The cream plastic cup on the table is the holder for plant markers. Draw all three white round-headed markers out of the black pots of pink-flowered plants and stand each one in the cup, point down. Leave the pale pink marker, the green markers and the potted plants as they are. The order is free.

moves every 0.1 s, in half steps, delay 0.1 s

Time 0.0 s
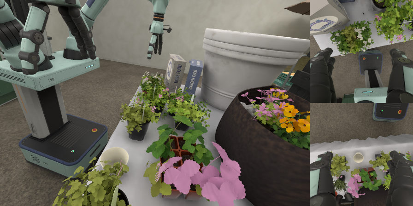C531 R443532346500600500529500596152t500408677i515590678m485590678e362452379 L506547479500600500471500404152t500592677i515409678m485409678e433458527

hold
R500494500 L500494500
R500482500e500482500 L500482500e500482500
R500466500e500464500 L500466500e500464500
R498452501e500454500 L500452500e500454500
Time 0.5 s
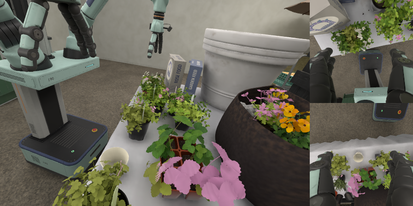C531 R444529346500600500529500596152t500408677i515590678m485590678e362451380 L506545479500600500471500404152t500592677i515409678m485409678e433457527

R498446501e501456502 L499446502e498454501
R500450500e500458500 L500450500e498456501
R500458500e500458500 L500456500e500458500
R500460500e500458500 L500460500e502458499
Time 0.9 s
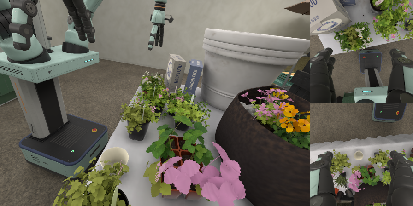C531 R443518346500600500529500596152t500408677i515590678m485590678e362442380 L505534479500600500471500404152t500592677i515409678m485409678e432447527

R500462500e500458500 L500464500e502458499
R500474500e501462498 L500474500e504462499
R500490500
hold
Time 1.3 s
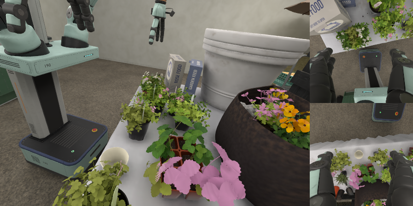C531 R443512346500600500529500596152t500408677i515590678m485590678e362433380 L506527479500600500471500404152t500592677i515409678m485409678e433438527

hold
hold
hold
R502502501500502500500t500502500i500498500m500498500 L499498511
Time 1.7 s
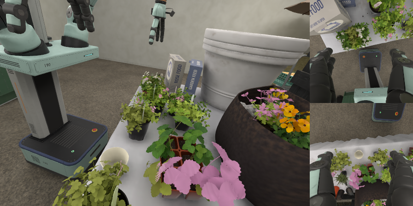C531 R443512346500600500529500596152t500408677i515590678m485590678e362432379 L506527479500600500471500404152t500592677i515409678m485409678e433438527

R507508504500506500500t500506500i500494500m500494500 L498500523
R515514509499510498500t500509500i500491500m500491500 L496500540
R522520511499516498500t500510500i500490500m500490500 L497498550
R526530514499522498500t500510500i500490500m500490500 L496498555
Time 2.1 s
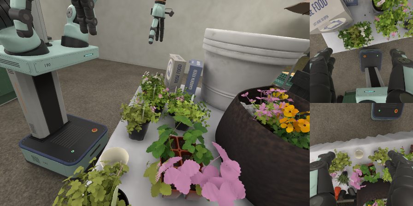C531 R446514347501600500534500594144t500416677i515582679m485582679e363433379 L505527485500600500471500404152t500592677i515409678m485409678e432437530

R533538516501526496500t500508500i500490500m500490500 L495500553
R539542521501530496500t500507499i500490499m500490499 L495500543
R541542520501532496500t500506499i500490499m500490499 L498498530
R543544522500534494500t500506500i500489500m500489500 L498500515
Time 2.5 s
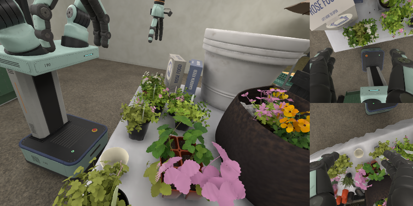C531 R453522351503600500553499585120t500426677i515569678m485569678e368435378 L504527495500600500471500404152t500592677i515409678m485409678e429434536

R543546522500534494500t500507500i500489500m500489500
R543546522501532496500t500508500i500489500m500489500
R542544520501532496500t500508500i500489500m500489500
R542544520502532493500t500509500i500489500m500489500
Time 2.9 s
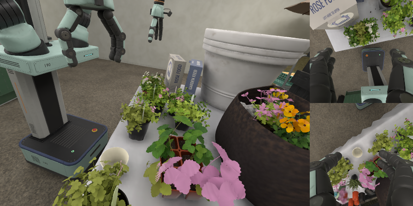C531 R462532355506600499572496570099t500435677i515557678m485557678e375438378 L504527497500600500471500404152t500592677i515409678m485409678e428434537

R541544520502532493500t500509500i500488500m500488500
R541544520502532493500t500509500i500488500m500488500
R543546522503534495500t500509500i500488500m500488500
R542546520503534495500t500509500i500488500m500488500
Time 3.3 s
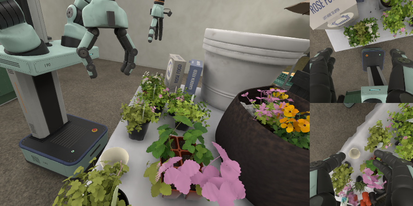C531 R471542359509600499586492550075t500445677i515543678m485543678e382442378 L504527496500600500471500404152t500592677i515409678m485409678e429434537

R542544520503532495500t500510500i500488500m500488500
R541544522502532493500t500510500i500488500m500488500
R541546522502532493500t500511500i500488500m500488500
R541544522503532495500t500511500i500488500m500488500
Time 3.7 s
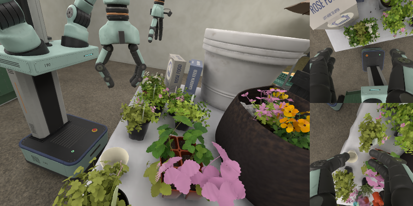C531 R481551364512599499595488527049t500457677i515529678m485529678e391447379 L504527496500600500471500404152t500592677i515409678m485409678e428434537

R541544520505532495500t500512500i500495500m500495500
R540542518505532495500t500512500i500495500m500495500
R536540517505530495500t500512500i500497500m500497500
R531532515503524495500t500511500
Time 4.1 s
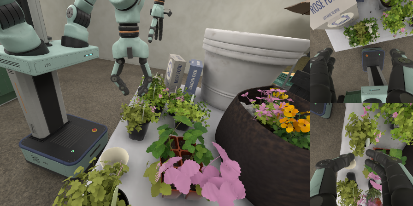C531 R489561368515599499599485504027t500471677i515520678m485520678e399452381 L504527496500600500471500404152t500592677i515409678m485409678e428434537

R524526512501518496500t500506498i500493498m500493498
R517518510501512498500t500501500i500499500m500499500
R510510506501508498500t500502500
Rt500507498i500497499m500497499
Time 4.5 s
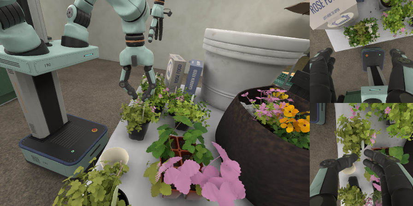C531 R494566371517599498598483491015t500479676i515516677m485516677e404456383 L504527497500600500471500404152t500592677i515409678m485409678e429434537

Rt500500501i500501500m500501500
Rt500500501
R500500500
R500502500
R503506503
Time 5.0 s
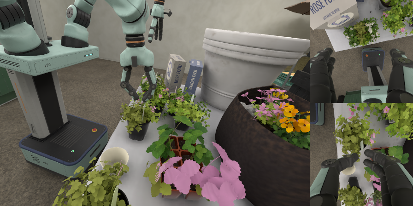C531 R494566371518598498598482490014t500481677i515517678m485517678e404456383 L504527496500600500471500404152t500592677i515409678m485409678e429434537

R508514506
R516526512
R518536514
R516538512
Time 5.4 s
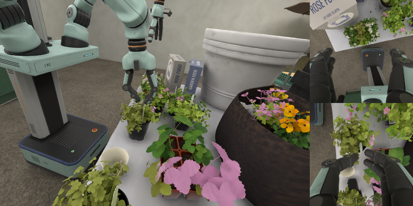C531 R497570372517598498598482491014t500481677i515517678m485517678e406458384 L504527496500600500471500404152t500592677i515409678m485409678e429434537

R510536508t500503500i500499501m500499501
R505530505500498500500t500506500i500496501m500496501
R501526502
R500520500500500500500t500506500i500494500m500494500
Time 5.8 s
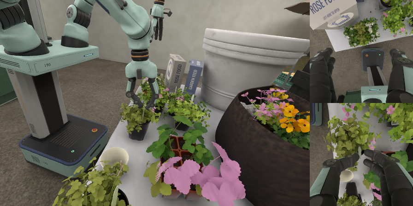C531 R499577374517599498598483491009t500484677i515516679m485516679e411463384 L504527497500600500471500404152t500592677i515409678m485409678e429434537

R500516500t500506500i500494500m500494500
R500508500t500505500i500494500m500494500
Rt500502499i500498499m500498499
Rt500504498i500496498m500496498
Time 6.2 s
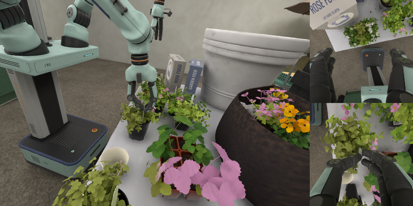C531 R499580374517599498598483491000t500490677i515510679m485510679e412465384 L504527497500600500471500404152t500592677i515409678m485409678e429434537

R500502500t500507496i500494497m500495497
Rt500508496m500494497
hold
R500498500i500494498
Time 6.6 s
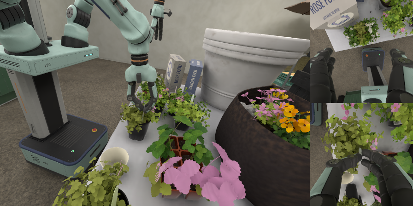C531 R498580374517599498598483491000t500491676i515510678m485509678e412465384 L504527497500600500471500404152t500592677i515409678m485409678e429434537

R500496500t500507497
R500492500
R500492500
R500492500
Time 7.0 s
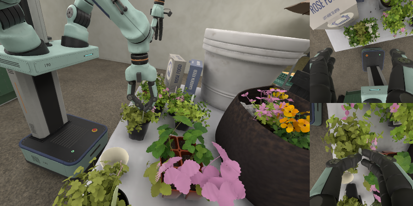C531 R499580374517598498598483491000t500491676i515510678m485510678e412465384 L504527497500600500471500404152t500592677i515409678m485409678e429434537

R500492500
R500492500
R500492500
hold
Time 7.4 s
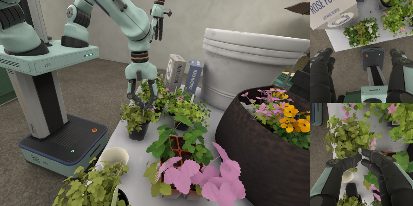C531 R499578374517598498598483491000t500491676i515510678m485510678e411464384 L504527497500600500471500404152t500592677i515409678m485409678e429434537

hold
hold
R500496500
R500492500
R500490500
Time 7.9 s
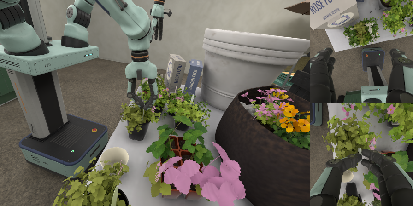C531 R499577374517599498598483491000t500491676i515510678m485510678e411463384 L504527496500600500471500404152t500592677i515409678m485409678e429434537

R500490500
R500488500
R500488500
R498488501
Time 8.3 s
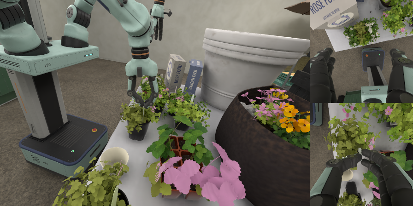C531 R499575374517598498598483491000t500491676i515510678m485510678e410462385 L504527496500600500471500404152t500592677i515409678m485409678e429434537

R498488501
R500486500
R500484500
R500482500
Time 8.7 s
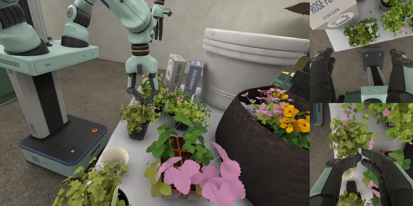C531 R499572374517598498598483491000t500491676i515510678m485510678e409461385 L504527497500600500471500404152t500592677i515409678m485409678e429434537

R500480500
R500476500
R500472500
R500458500
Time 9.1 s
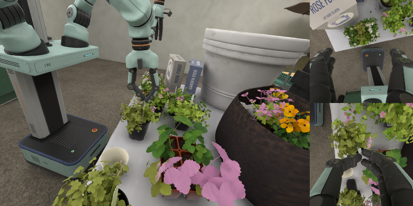C531 R499568374517598498598483491000t500491676i515510678m485509678e408459385 L504527496500600500471500404152t500592677i515409678m485409678e429434537

R500442500
R498422499
R493412489499500498500
R474428464500500492500
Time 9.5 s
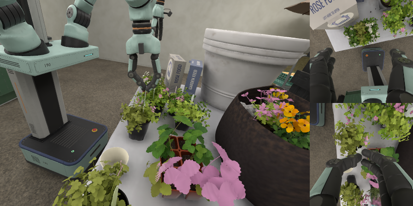C531 R498554374518598498598482491000t500491676i515510678m485509678e405454387 L504527497500600500471500404152t500592677i515409678m485409678e429434537

R454458436498500486500i500493497m500495498
R440488415499500480500
R437506411498500478500
R437514409498500478500
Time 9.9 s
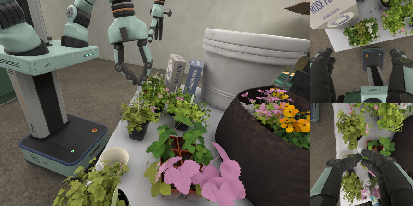C531 R489546359529596497595471491000t500491676i515509678m485510678e391446381 L504527496500600500471500404152t500592677i515409678m485409678e429434537

R437518411499500480500
R440528413499500480500
R444542422499500480500
R457562439499500482500
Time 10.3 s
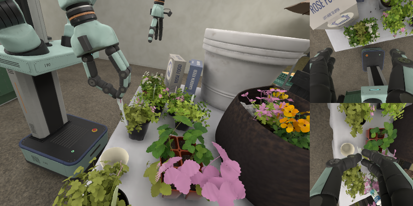C531 R476551341543590496590456492000t500491676i515509678m485510678e376443371 L504527497500600500471500404152t500592677i515409678m485409678e429434537

R470576456498500486500
R482580472499500490500
R488574485500500494500
R492554492499500496500
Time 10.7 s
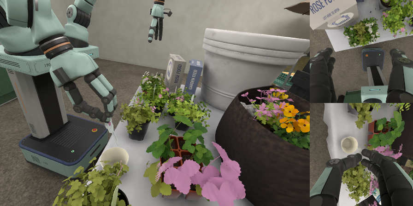C531 R471567332551586495585448492000t500491676i515509678m485510678e370450361 L504527496500600500471500404152t500592677i515409678m485409678e429434537

R495534497
R499514498 L501500502
hold
hold
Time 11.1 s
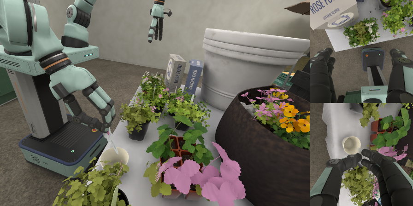C531 R470573331553585495585447492000t500491676i515509678m485510678e371455357 L504527497500600500471500404152t500592677i515409678m485409678e429434537

hold
R500508500
R502520501
R504540501
R506552500
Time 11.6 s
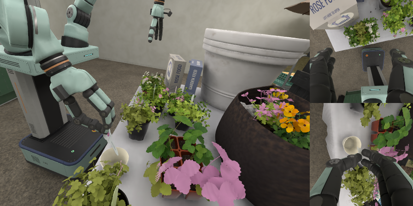C531 R470575331552585495585447492000t500491676i515509678m485510678e372456357 L504527497500600500471500404152t500592677i515409678m485409678e429434537

R508562500
R508562500
R506554500
R504540499t500505498i500495498m500496499
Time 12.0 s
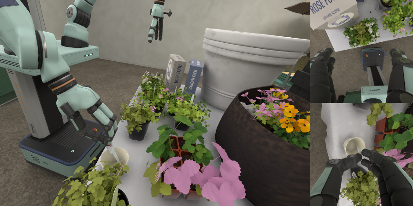C531 R472587331552585495585447492000t500491676i515509678m485510678e377464353 L504527497500600500471500404152t500592677i515409678m485409678e429434537

R502528499t500502499i500498499m500499499
R502518499t500499500i500501500m500501500
hold
Rt500499500i500501500m500501500
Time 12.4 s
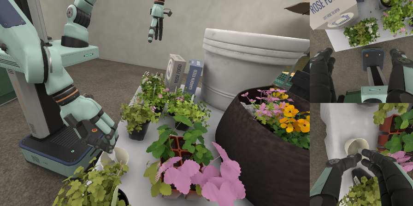C531 R472594331552585495585447492000t500490676i515510678m485511678e380468352 L504527497500600500471500404152t500592677i515409678m485409678e429434537

R501498502t500499500i500501500
R501500502t500497500i500503500m500503500
R500500500t500493500i500506500m500506500
R494492502502500499500t500493500i500506500m500506500
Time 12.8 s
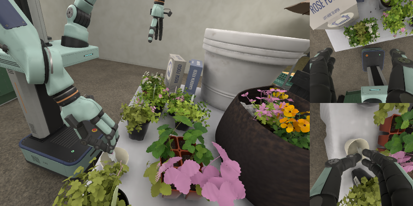C531 R473594331552585495585447492001t500488676i515512678m485512678e380468352 L504527497500600500471500404152t500592677i515409678m485409678e429434537

R488482501
R483466505
R482448511t500499500
R496428526501500502500i500501500
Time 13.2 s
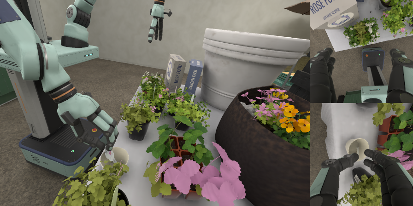C531 R470591332553585495584447492014t500481677i515517678m485518678e377465352 L504527497500600500471500404152t500592677i515409678m485409678e429434537

R513414540502500506500
R525408549500500508500
R530406552500500508500
R532414560500502508500
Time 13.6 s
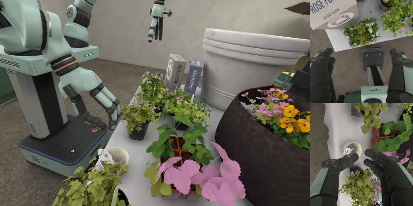C531 R472574339550586496586449492015t500481677i515518678m485518678e376452362 L504527497500600500471500404152t500592677i515409678m485409678e429434537

R533426570501502510500
R537446585501500512500e527468561
R538464596502500514500
R535484600502502514500
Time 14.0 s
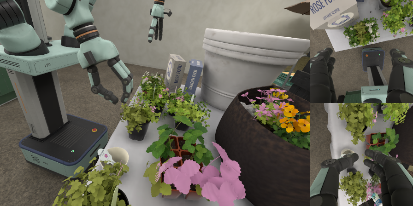C531 R479558354544590496589455491015t500481677i515518678m485518678e380442376 L504527497500600500471500404152t500592677i515409678m485409678e429434537

R532496605502502514500
R533504607502500514500
R532504605502500514500
R532504603502502514500
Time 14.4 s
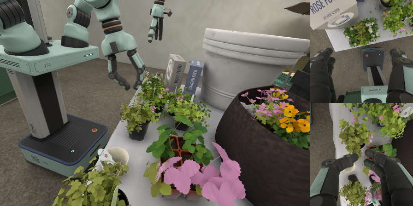C531 R486557376535594497593465489015t500481677i515518678m485518678e389440388 L504527497500600500471500404152t500592677i515409678m485409678e429434537

R532502605501502512500
R532504605501502512500
R532504603502500514500
R529504592501500512500
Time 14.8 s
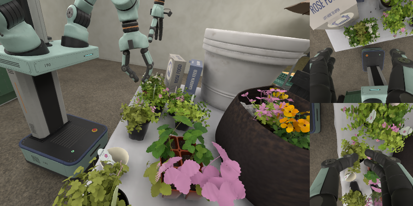C531 R492557398526597497596474488015t500481677i515518678m485518678e400442401 L504527497500600500471500404152t500592677i515409678m485409678e429434537

R523504579501500510500
R515502556502500506500
R509500535501500504500
R506500515
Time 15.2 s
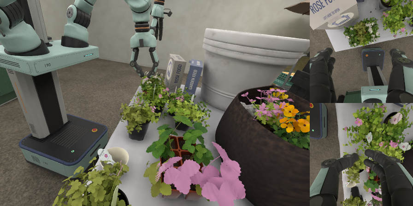C531 R497558415518598498598482488015t500481677i515518678m485518678e407446410 L504527497500600500471500404152t500592677i515409678m485409678e428434537

hold
hold
hold
R507504504
R518510512500502500500
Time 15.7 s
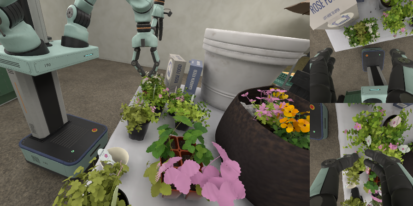C531 R498558417517598498598482487015t500481677i515518678m485518678e408447412 L504527497500600500471500404152t500592677i515409678m485409678e429434537

R532520520
R544526524500504500500
R546532525
R541532522
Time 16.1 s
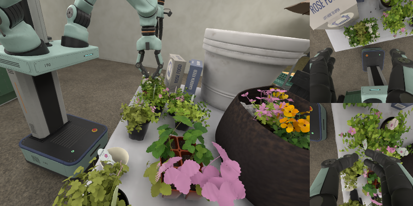C531 R504562421517599498597483486015t500481677i515518678m485518678e414452415 L504527497500600500471500404152t500592677i515409678m485409678e428434537

R527534516499502498500
R514532507t500502500i500498500m500498500
R505530503t500505500i500494500m500495500
R500528500
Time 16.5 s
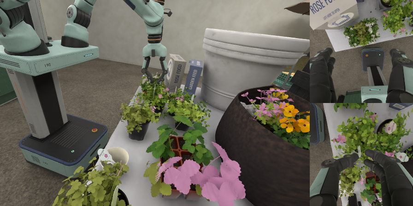C531 R510569424517598497597483484014t500481677i515518678m485518678e420459418 L504527497500600500471500404152t500592677i515409678m485409678e428434537

R498526501t500505500i500494500m500495500
R500520500t500505500i500494500m500495500
R500510500t500505500i500494500m500495500
Rt500505500m500495500
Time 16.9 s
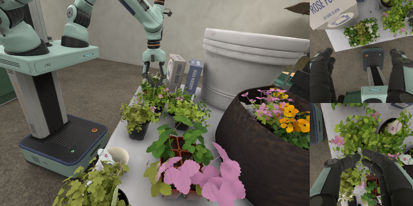C531 R510575424517598497597482484002t500487677i515511678m485512678e422461418 L504527497500600500471500404152t500592677i515409678m485409678e429434537

R500500500t500502499i500498499m500499499
Rt500504497i500496497m500497498
Rt500507496i500494496m500495497
hold
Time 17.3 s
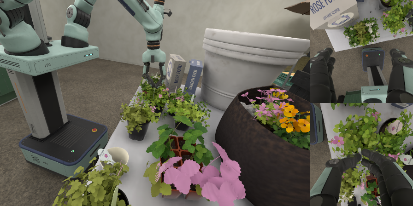C531 R510575424518598497597482484000t500489676i515509678m485510678e422462418 L504527497500600500471500404152t500592677i515409678m485409678e429434537

R500498500i500495498m500495498
R500494500
R500492500
R500492500
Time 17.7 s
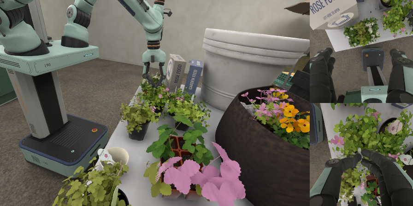C531 R510574424518598497597482484000t500490676i515509678m485509678e422462418 L504527497500600500471500404152t500592677i515409678m485409678e429434537

R500492500
R500492500
R500492500
R498492501
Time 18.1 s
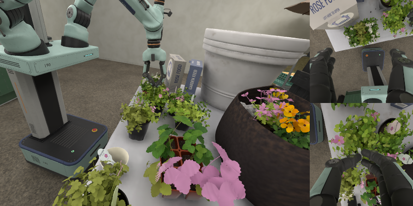C531 R510573424518598497597482484000t500490676i515509678m485509678e421461418 L504527497500600500471500404152t500592677i515409678m485409678e429434537

R498494501
R500496500
hold
hold
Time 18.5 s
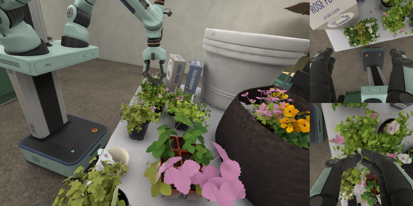C531 R510572424518598497597482484000t500490676i515509678m485509678e421460418 L504527497500600500471500404152t500592677i515409678m485409678e429434537

R500496500
R500492500
R500488500
R498488501
R498488501
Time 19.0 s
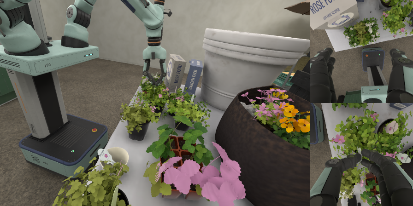C531 R510571424518598497597482484000t500490676i515509678m485509678e421460418 L504527497500600500471500404152t500592677i515409678m485409678e429434537

R500488500
R500488500501500502500
R500488500
R500486500
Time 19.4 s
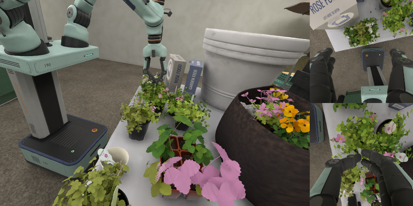C531 R510568424517598497597483484000t500490676i515509678m485509678e420459418 L504527497500600500471500404152t500592677i515409678m485409678e429434537

R500480500
R498470501
R500458500
R500436500
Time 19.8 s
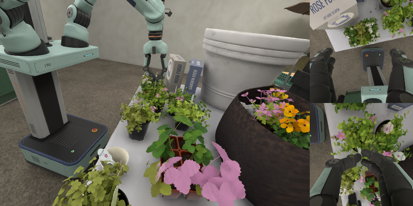C531 R510564424517599497597483484000t500490676i515509678m485509678e419457418 L504527497500600500471500404152t500592677i515409678m485409678e429434537

R499418498
R495408489499500498500
R489410474
R474440443500500494500
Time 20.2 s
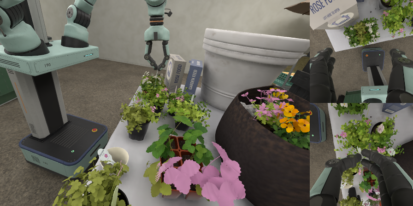C531 R510548423518598497597482484000t500490676i515509678m485509678e414451418 L504527497500600500471500404152t500592677i515409678m485409678e429434537

R461474415500498492500
R454498398499498490500
R454504396499498490500
R454508396499498490500
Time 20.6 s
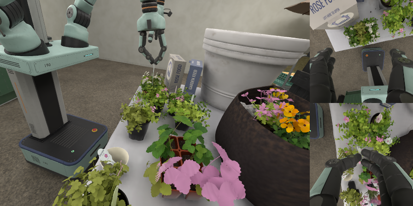C531 R503540407524597497596476485000t500490676i515509678m485509678e403443408 L504527497500600500471500404152t500592677i515409678m485409678e429434537

R454508396499498488500
R454508396497498488500
R452508397497498490500
R454508398499498490500
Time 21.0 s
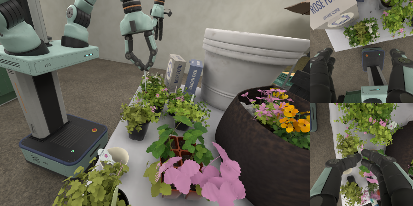C531 R493542385532595496594468487000t500490676i515509678m485509678e392438396 L504527497500600500471500404152t500592677i515409678m485409678e429434537

R454508396499498488500
R453508394499498488500
R454508396499498490500
R454514398499498490500
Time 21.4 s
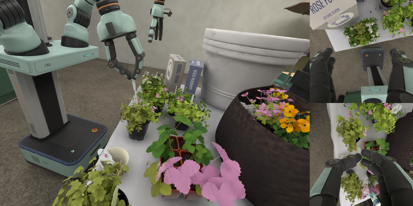C531 R484544363540592496591460489000t500490676i515509678m485509678e381437385 L504527497500600500471500404152t500592677i515409678m485409678e429434537

R455522402497498488500
R460538413497500488500
R468556428499500490500
R478576448500498492500
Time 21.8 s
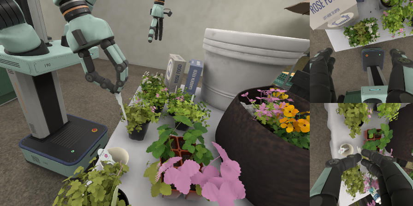C531 R475548343547588495588453491000t500490676i515509678m485509678e373440374 L504527497500600500471500404152t500592677i515409678m485409678e429434537

R484584463498498494500
R487582474498500494500
R489574480498500494500
R492556486
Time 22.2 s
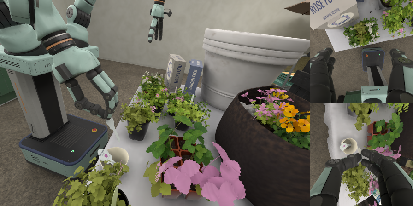C531 R471565334551586495585449492000t500490676i515509678m485509678e372449364 L504527497500600500471500404152t500592677i515409678m485409678e428434537

R496534491499500498500
R499514498
hold
hold
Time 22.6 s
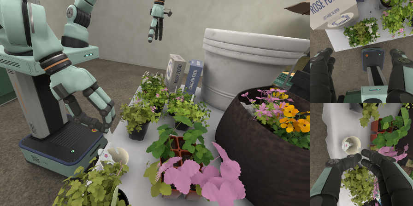C531 R470574332553585495585447492000t500490676i515509678m485509678e373454359 L504527497500600500471500404152t500592677i515409678m485409678e429434537

hold
R502508499
R502518499
R504534499
R508548498
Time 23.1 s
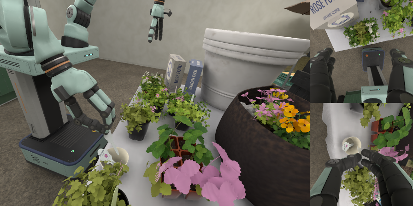C531 R470575332552585495585447492000t500490676i515509678m485509678e374455358 L504527497500600500471500404152t500592677i515409678m485409678e429434537

R508558500
R508558500
R506548498
R504536499t500505498i500496499m500496499
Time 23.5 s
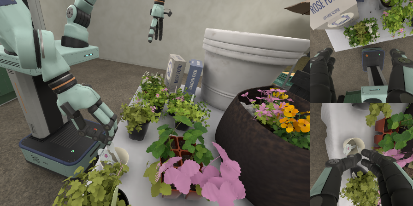C531 R472587331552585495585447492000t500490676i515509678m485509678e378463354 L504527497500600500471500404152t500592677i515409678m485409678e428434537

R502524499t500502500i500499500m500499500
R502516501t500499500i500501500m500501500
R502508501
Rt500499499i500501499m500501499
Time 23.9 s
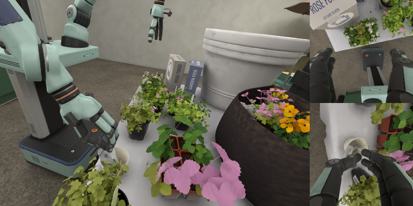C531 R473593331553585495585447492000t500489676i515509678m485510678e380467353 L504527497500600500471500404152t500592677i515409678m485409678e429434537

Rt500499500i500501500m500501500
Rt500497500i500503500m500503500
Rt500493500i500507500m500506500
R494492500t500494500i500507500m500506500
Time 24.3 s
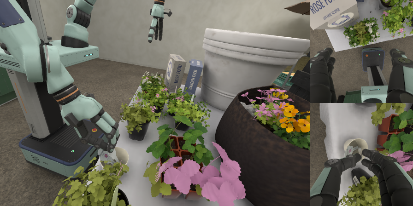C531 R473593331553585495585447492001t500487676i515511678m485512678e380467353 L504527497500600500471500404152t500592677i515409678m485409678e429434537

R488482501
R485464506
R489448511t500499500
R512432522
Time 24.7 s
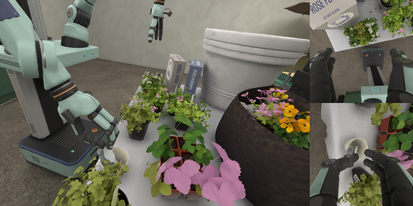C531 R471589332553585495584447492013t500481676i515517678m485517678e378464354 L504527497500600500471500404152t500592677i515409678m485409678e429434537

R540424533
R559422542m500501500
R564424547
R568432552501502502500
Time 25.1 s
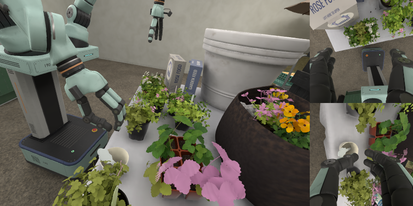C531 R477574338553585495584447492014t500481676i515518678m485518678e380454362 L504527497500600500471500404152t500592677i515409678m485409678e429434537

R573442557
R577460564
R581476570499500502500
R582490574
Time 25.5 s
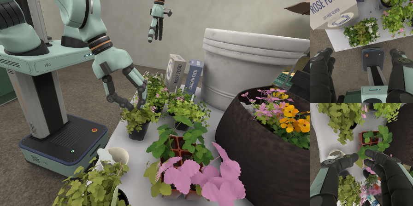C531 R492562350552585495585448491015t500481676i515518678m485518678e389449375 L504527497500600500471500404152t500592677i515409678m485409678e429434537

R582498575501502502500
R578502575
R580502574498502501500
R580504574498502501500
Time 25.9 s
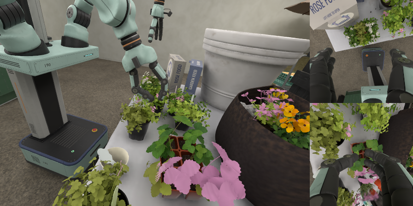C531 R510561366550586495586449490015t500481676i515518678m485518678e403452388 L504527497500600500471500404152t500592677i515409678m485409678e428434537

R580504576
R580504576
R580504574501502502500
R580502576
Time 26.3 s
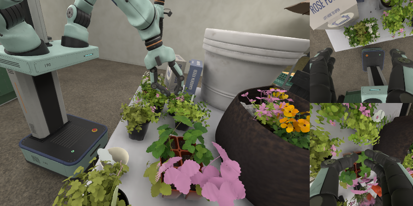C531 R527562382550587494586450490015t500481676i515518678m485518678e416459401 L504527497500600500471500404152t500592677i515409678m485409678e428434537

R578502575
R570502568
R560504556
R544502540500500500500
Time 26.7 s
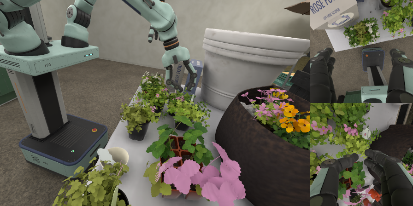C531 R543562397548587494587451489015t500481676i515518678m485518678e427471412 L504527497500600500471500404152t500592677i515409678m485409678e428434537

R528502526
R514500513
hold
hold
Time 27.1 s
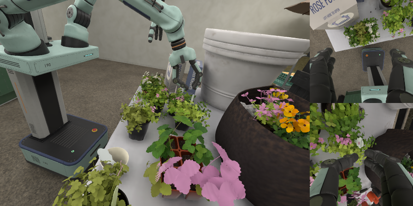C531 R550563404548588494587452489015t500481676i515518678m485518678e431479417 L504527497500600500471500404152t500592677i515409678m485409678e428434537

R509504504500502500500
R517510510
R529518517500504500500
R537522521499504498500
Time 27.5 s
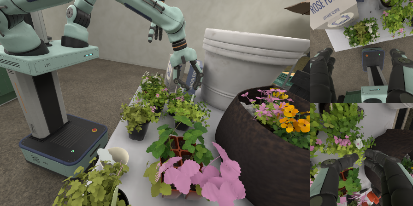C531 R552564405548588494587452488015t500481676i515518678m485518678e432483418 L504527497500600500471500404152t500592677i515409678m485409678e429434537

R534530520499504498500
R524534514i500499500m500499500
R512532507t500504500i500495500m500496500
R504528501
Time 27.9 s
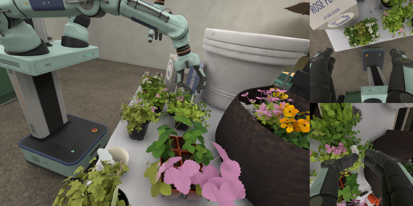C531 R558570409548587492586452486015t500481676i515518678m485518678e437498422 L504527497500600500471500404152t500592677i515409678m485409678e428434537

R502522499i500495500m500496500
R502522499t500504500i500495500m500495500
R502514499i500495500
R500508500t500504500i500495500m500495500
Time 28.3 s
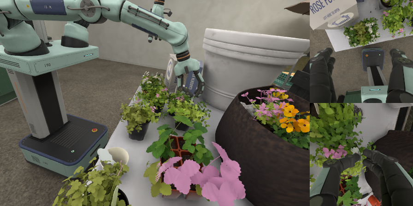C531 R559575409548587492586451486005t500485676i515512678m485514678e438503422 L504527497500600500471500404152t500592677i515409678m485409678e429434537

R498504501t500498501i500496500m500495500
R498504501t500499500i500499499m500501500
R498506501t500502499i500497498m500499499
Rt500506498i500496498m500498499
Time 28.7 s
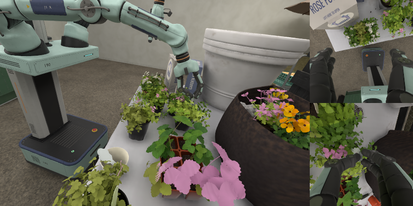C531 R559576409548587492586451486000t500486676i515509678m485509678e438502422 L504527497500600500471500404152t500592677i515409678m485409678e429434537

Rt500507497i500494498m500495498
Rt500506498
hold
hold
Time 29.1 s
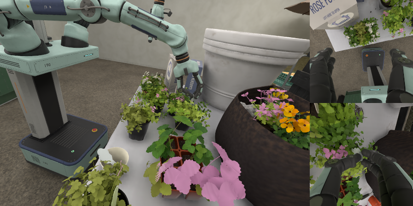C531 R559577409548587492586451486000t500489676i515509678m485509678e438502422 L504527497500600500471500404152t500592677i515409678m485409678e429434537

R500500500
R500498500
R500496500t500504498i500495498
R500494500t500503499i500496499m500497499
R500490500
R500490500i500497499
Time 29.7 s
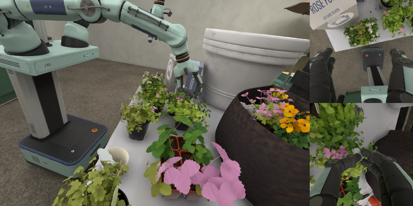C531 R558576409548587492586451486000t500488676i515508678m485509678e437502422 L504527497500600500471500404152t500592677i515409678m485409678e429434537

R500490500t500505498i500496499
R500492500
hold
R500496500
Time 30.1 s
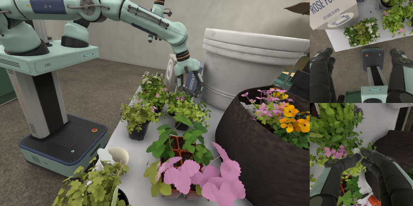C531 R559574409548587492586451486000t500488676i515508678m485509678e437501422 L504527497500600500471500404152t500592677i515409678m485409678e429434537

Rt500506498i500495498m500496499
Rt500507497m500496498
Rm500495498
Rt500506498m500496499
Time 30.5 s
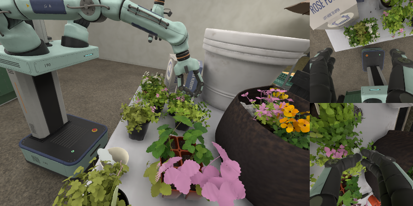C531 R559574409548587492586451486000t500488676i515508678m485509678e437501422 L504527497500600500471500404152t500592677i515409678m485409678e429434537

Rt500502499i500498499m500499499
Rt500499500i500501500m500501500
hold
Rt500499500i500501500m500501500
R500502500t500499500i500501500m500501500
Rt500497500i500503500m500503500
R502504499t500493500i500508500m500507500
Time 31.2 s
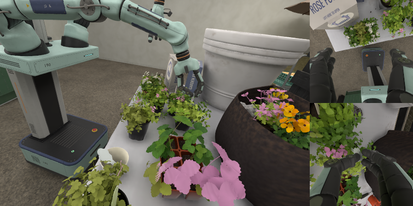C531 R559574409548587492586451486002t500486676i515510679m485510678e437501422 L504527497500600500471500404152t500592677i515409678m485409678e429434537

R502506499t500500501i500497499m500499500
R502508499t500504500i500494499m500496500
R500506500t500505500i500494500m500496500
R498506501t500506500i500496500m500495500
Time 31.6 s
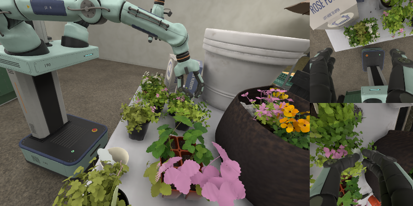C531 R559576409548587492586451486002t500485677i515509678m485511678e438503422 L504527497500600500471500404152t500592677i515409678m485409678e429434537

R498506501t500502499i500499499m500499499
Rt500504498i500496498m500496498
R498506501
Rt500504498i500494498m500495498
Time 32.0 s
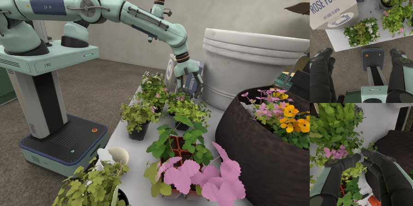C531 R559576409548587492586451486000t500487676i515509678m485510678e438502422 L504527497500600500471500404152t500592677i515409678m485409678e429434537

Rm500496499
hold
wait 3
R500502500
R500500500
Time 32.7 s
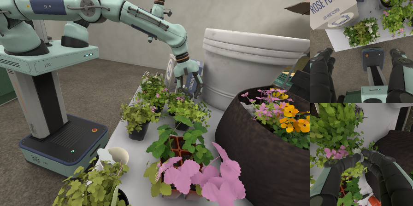C531 R558576409548587492586451486000t500487676i515508678m485510678e437502422 L504527497500600500471500404152t500592677i515409678m485409678e429434537

R500496500
R500494500
hold
hold
hold
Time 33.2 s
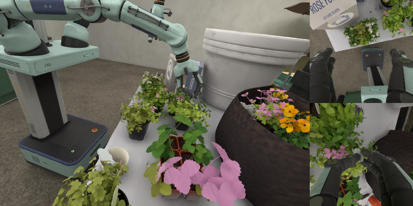C531 R558576409548587492586451486000t500487676i515508678m485509678e437501422 L504527497500600500471500404152t500592677i515409678m485409678e429434537

R500492500
R500488500
R500486500
R500488500
R500488500
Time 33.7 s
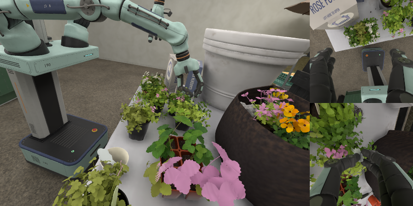C531 R558574409548587492586451486000t500487676i515508678m485509678e437500422 L504527497500600500471500404152t500592677i515409678m485409678e429434537

R500486500
R500486500
R498486501
R496482499
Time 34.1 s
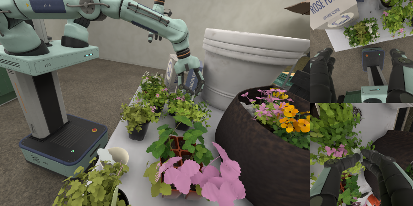C531 R559572409548587492586451486000t500487676i515508678m485509678e437499422 L504527497500600500471500404152t500592677i515409678m485409678e429434537

R492474500
R486460502
R481446505
R474426505501502502500
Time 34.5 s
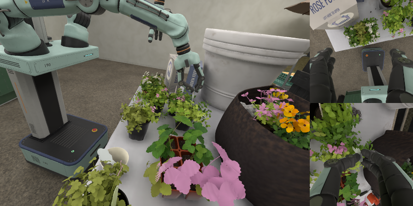C531 R557566409548587492586451486000t500487676i515507678m485509678e436492422 L504527497500600500471500404152t500592677i515409678m485409678e429434537

R468414504
R460408498
R451416486
R438444463500498500500
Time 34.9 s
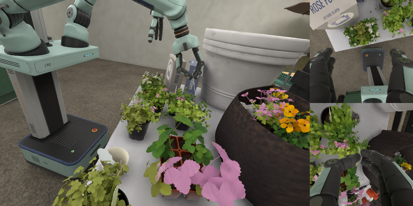C531 R551549410548587492586451485000t500487676i515506677m485509678e429475422 L504527497500600500471500404152t500592677i515409678m485409678e429434537

R430474440
R425496427501498502500
R423504421
R423506419501498502500
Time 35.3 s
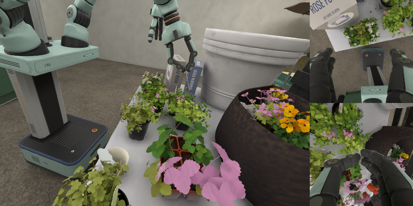C531 R536541399549587492586451486000t500487676i515506677m485509678e418457415 L504527497500600500471500404152t500592677i515409678m485409678e429434537

R421506420
R421506420501498502500
R423506419
R423506419500498500500
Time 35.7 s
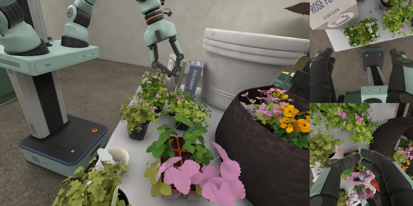C531 R520543382548587493586451487000t500487676i515506677m485509677e406447403 L504527497500600500471500404152t500592677i515409678m485409678e429434537

R423508419
R423508419501498502500
R423506419501498502500
R423506419
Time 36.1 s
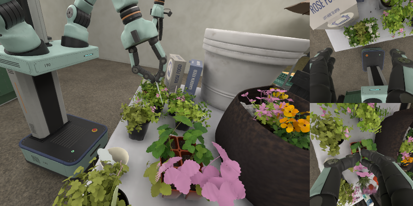C531 R503544364548587494586451488000t500487676i515506677m485509677e394442391 L504527497500600500471500404152t500592677i515409678m485409678e429434537

R423508419500498500500
R424514423
R428522424501498502500
R437540434501498502500
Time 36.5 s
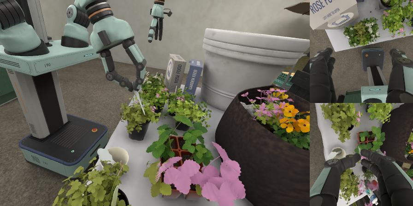C531 R487546348549587494587451490000t500487676i515506677m485509677e382441380 L504527497500600500471500404152t500592677i515409678m485409678e429434537

R448560445500498500500
R461576461500498500500
R471582470
R480582478
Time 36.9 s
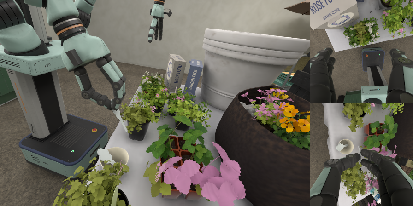C531 R476556336548587495587451491000t500487676i515506677m485509677e377445371 L504527497500600500471500404152t500592677i515409678m485409678e429434537

R483576484500498500500
R489556489
R492534492
R495514497
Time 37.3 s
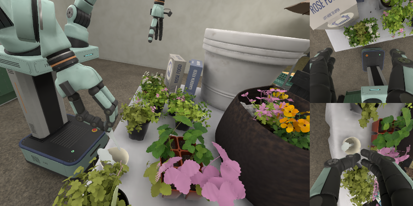C531 R472574332548588496587452492000t500487676i515506677m485509677e379453363 L504527497500600500471500404152t500592677i515409678m485409678e428434537

R498504501
hold
hold
R502508499
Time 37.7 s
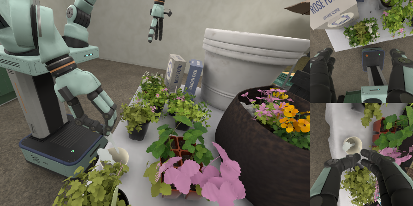C531 R471576331548587496587452492000t500487676i515506677m485509677e379454362 L504527497500600500471500404152t500592677i515409678m485409678e429434537

R502518499
R504536499
R508548498
R508558500
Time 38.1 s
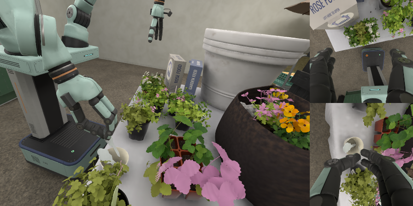C531 R472581331548588496587452492000t500487676i515506677m485509677e380457361 L504527497500600500471500404152t500592677i515409678m485409678e429434537

R508558500
R506550500
R506536498t500503499i500499499m500498499
R504524499t500501500i500499500m500499500
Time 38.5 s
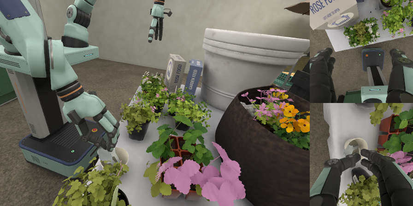C531 R474592331548588496587452492000t500487676i515506677m485509677e385465357 L504527497500600500471500404152t500592677i515409678m485409678e428434537

R502516501t500499500i500501500m500501500
R501508502
Rt500499500i500501500m500502500
Rt500499500i500501500
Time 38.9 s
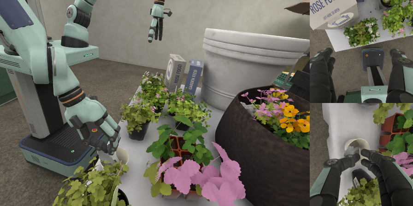C531 R474595331548587496587452492001t500485677i515507678m485510678e386468356 L504527497500600500471500404152t500592677i515409678m485409678e429434537

R500500500t500497500i500503500m500503500
Rt500494500i500508500m500507500
R496492499t500496500i500509500
R488484501t500498500
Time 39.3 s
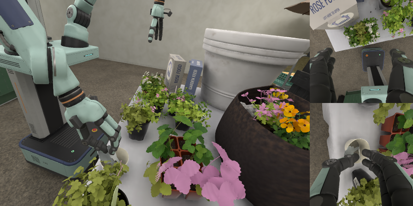C531 R474595331548587496587452492009t500481677i515512677m485514678e386468356 L504527497500600500471500404152t500592677i515409678m485409678e429434537

R480468503i500504501
R474452503
R472436503m500501500
R476426502i500501500
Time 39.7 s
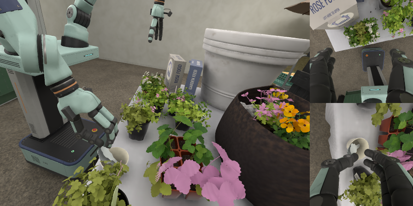C531 R469587332548587495587451492014t500480677i515517678m485517678e382462357 L504527497500600500471500404152t500592677i515409678m485409678e429434537

R480422501
R482426501
R486442502
R490464503
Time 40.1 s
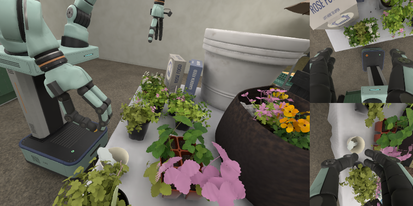C531 R465571332549587495587451492015t500480677i515518678m485518678e374451362 L504527497500600500471500404152t500592677i515409678m485409678e429434537

R496484501
hold
hold
hold
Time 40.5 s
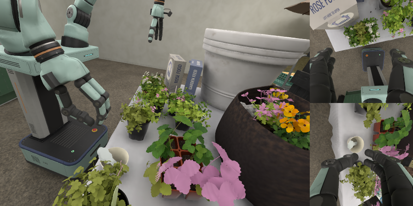C531 R464568332548587496587452492015t500480677i515518678m485518678e371448364 L504527497500600500471500404152t500592677i515409678m485409678e429434537

hold
hold
hold
hold
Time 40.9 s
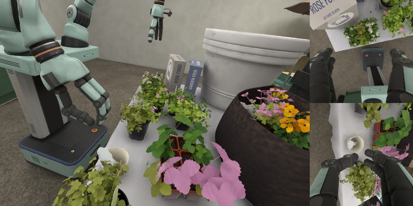C531 R464568332548587496587452492015t500480677i515518678m485518678e371448364 L504527497500600500471500404152t500592677i515409678m485409678e429434537

hold
hold
hold
hold
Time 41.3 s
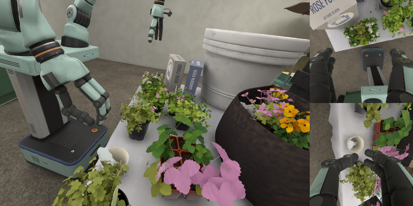C531 R464568332548587496587452492015t500480677i515518678m485518678e371448364 L504527497500600500471500404152t500592677i515409678m485409678e429434537

done
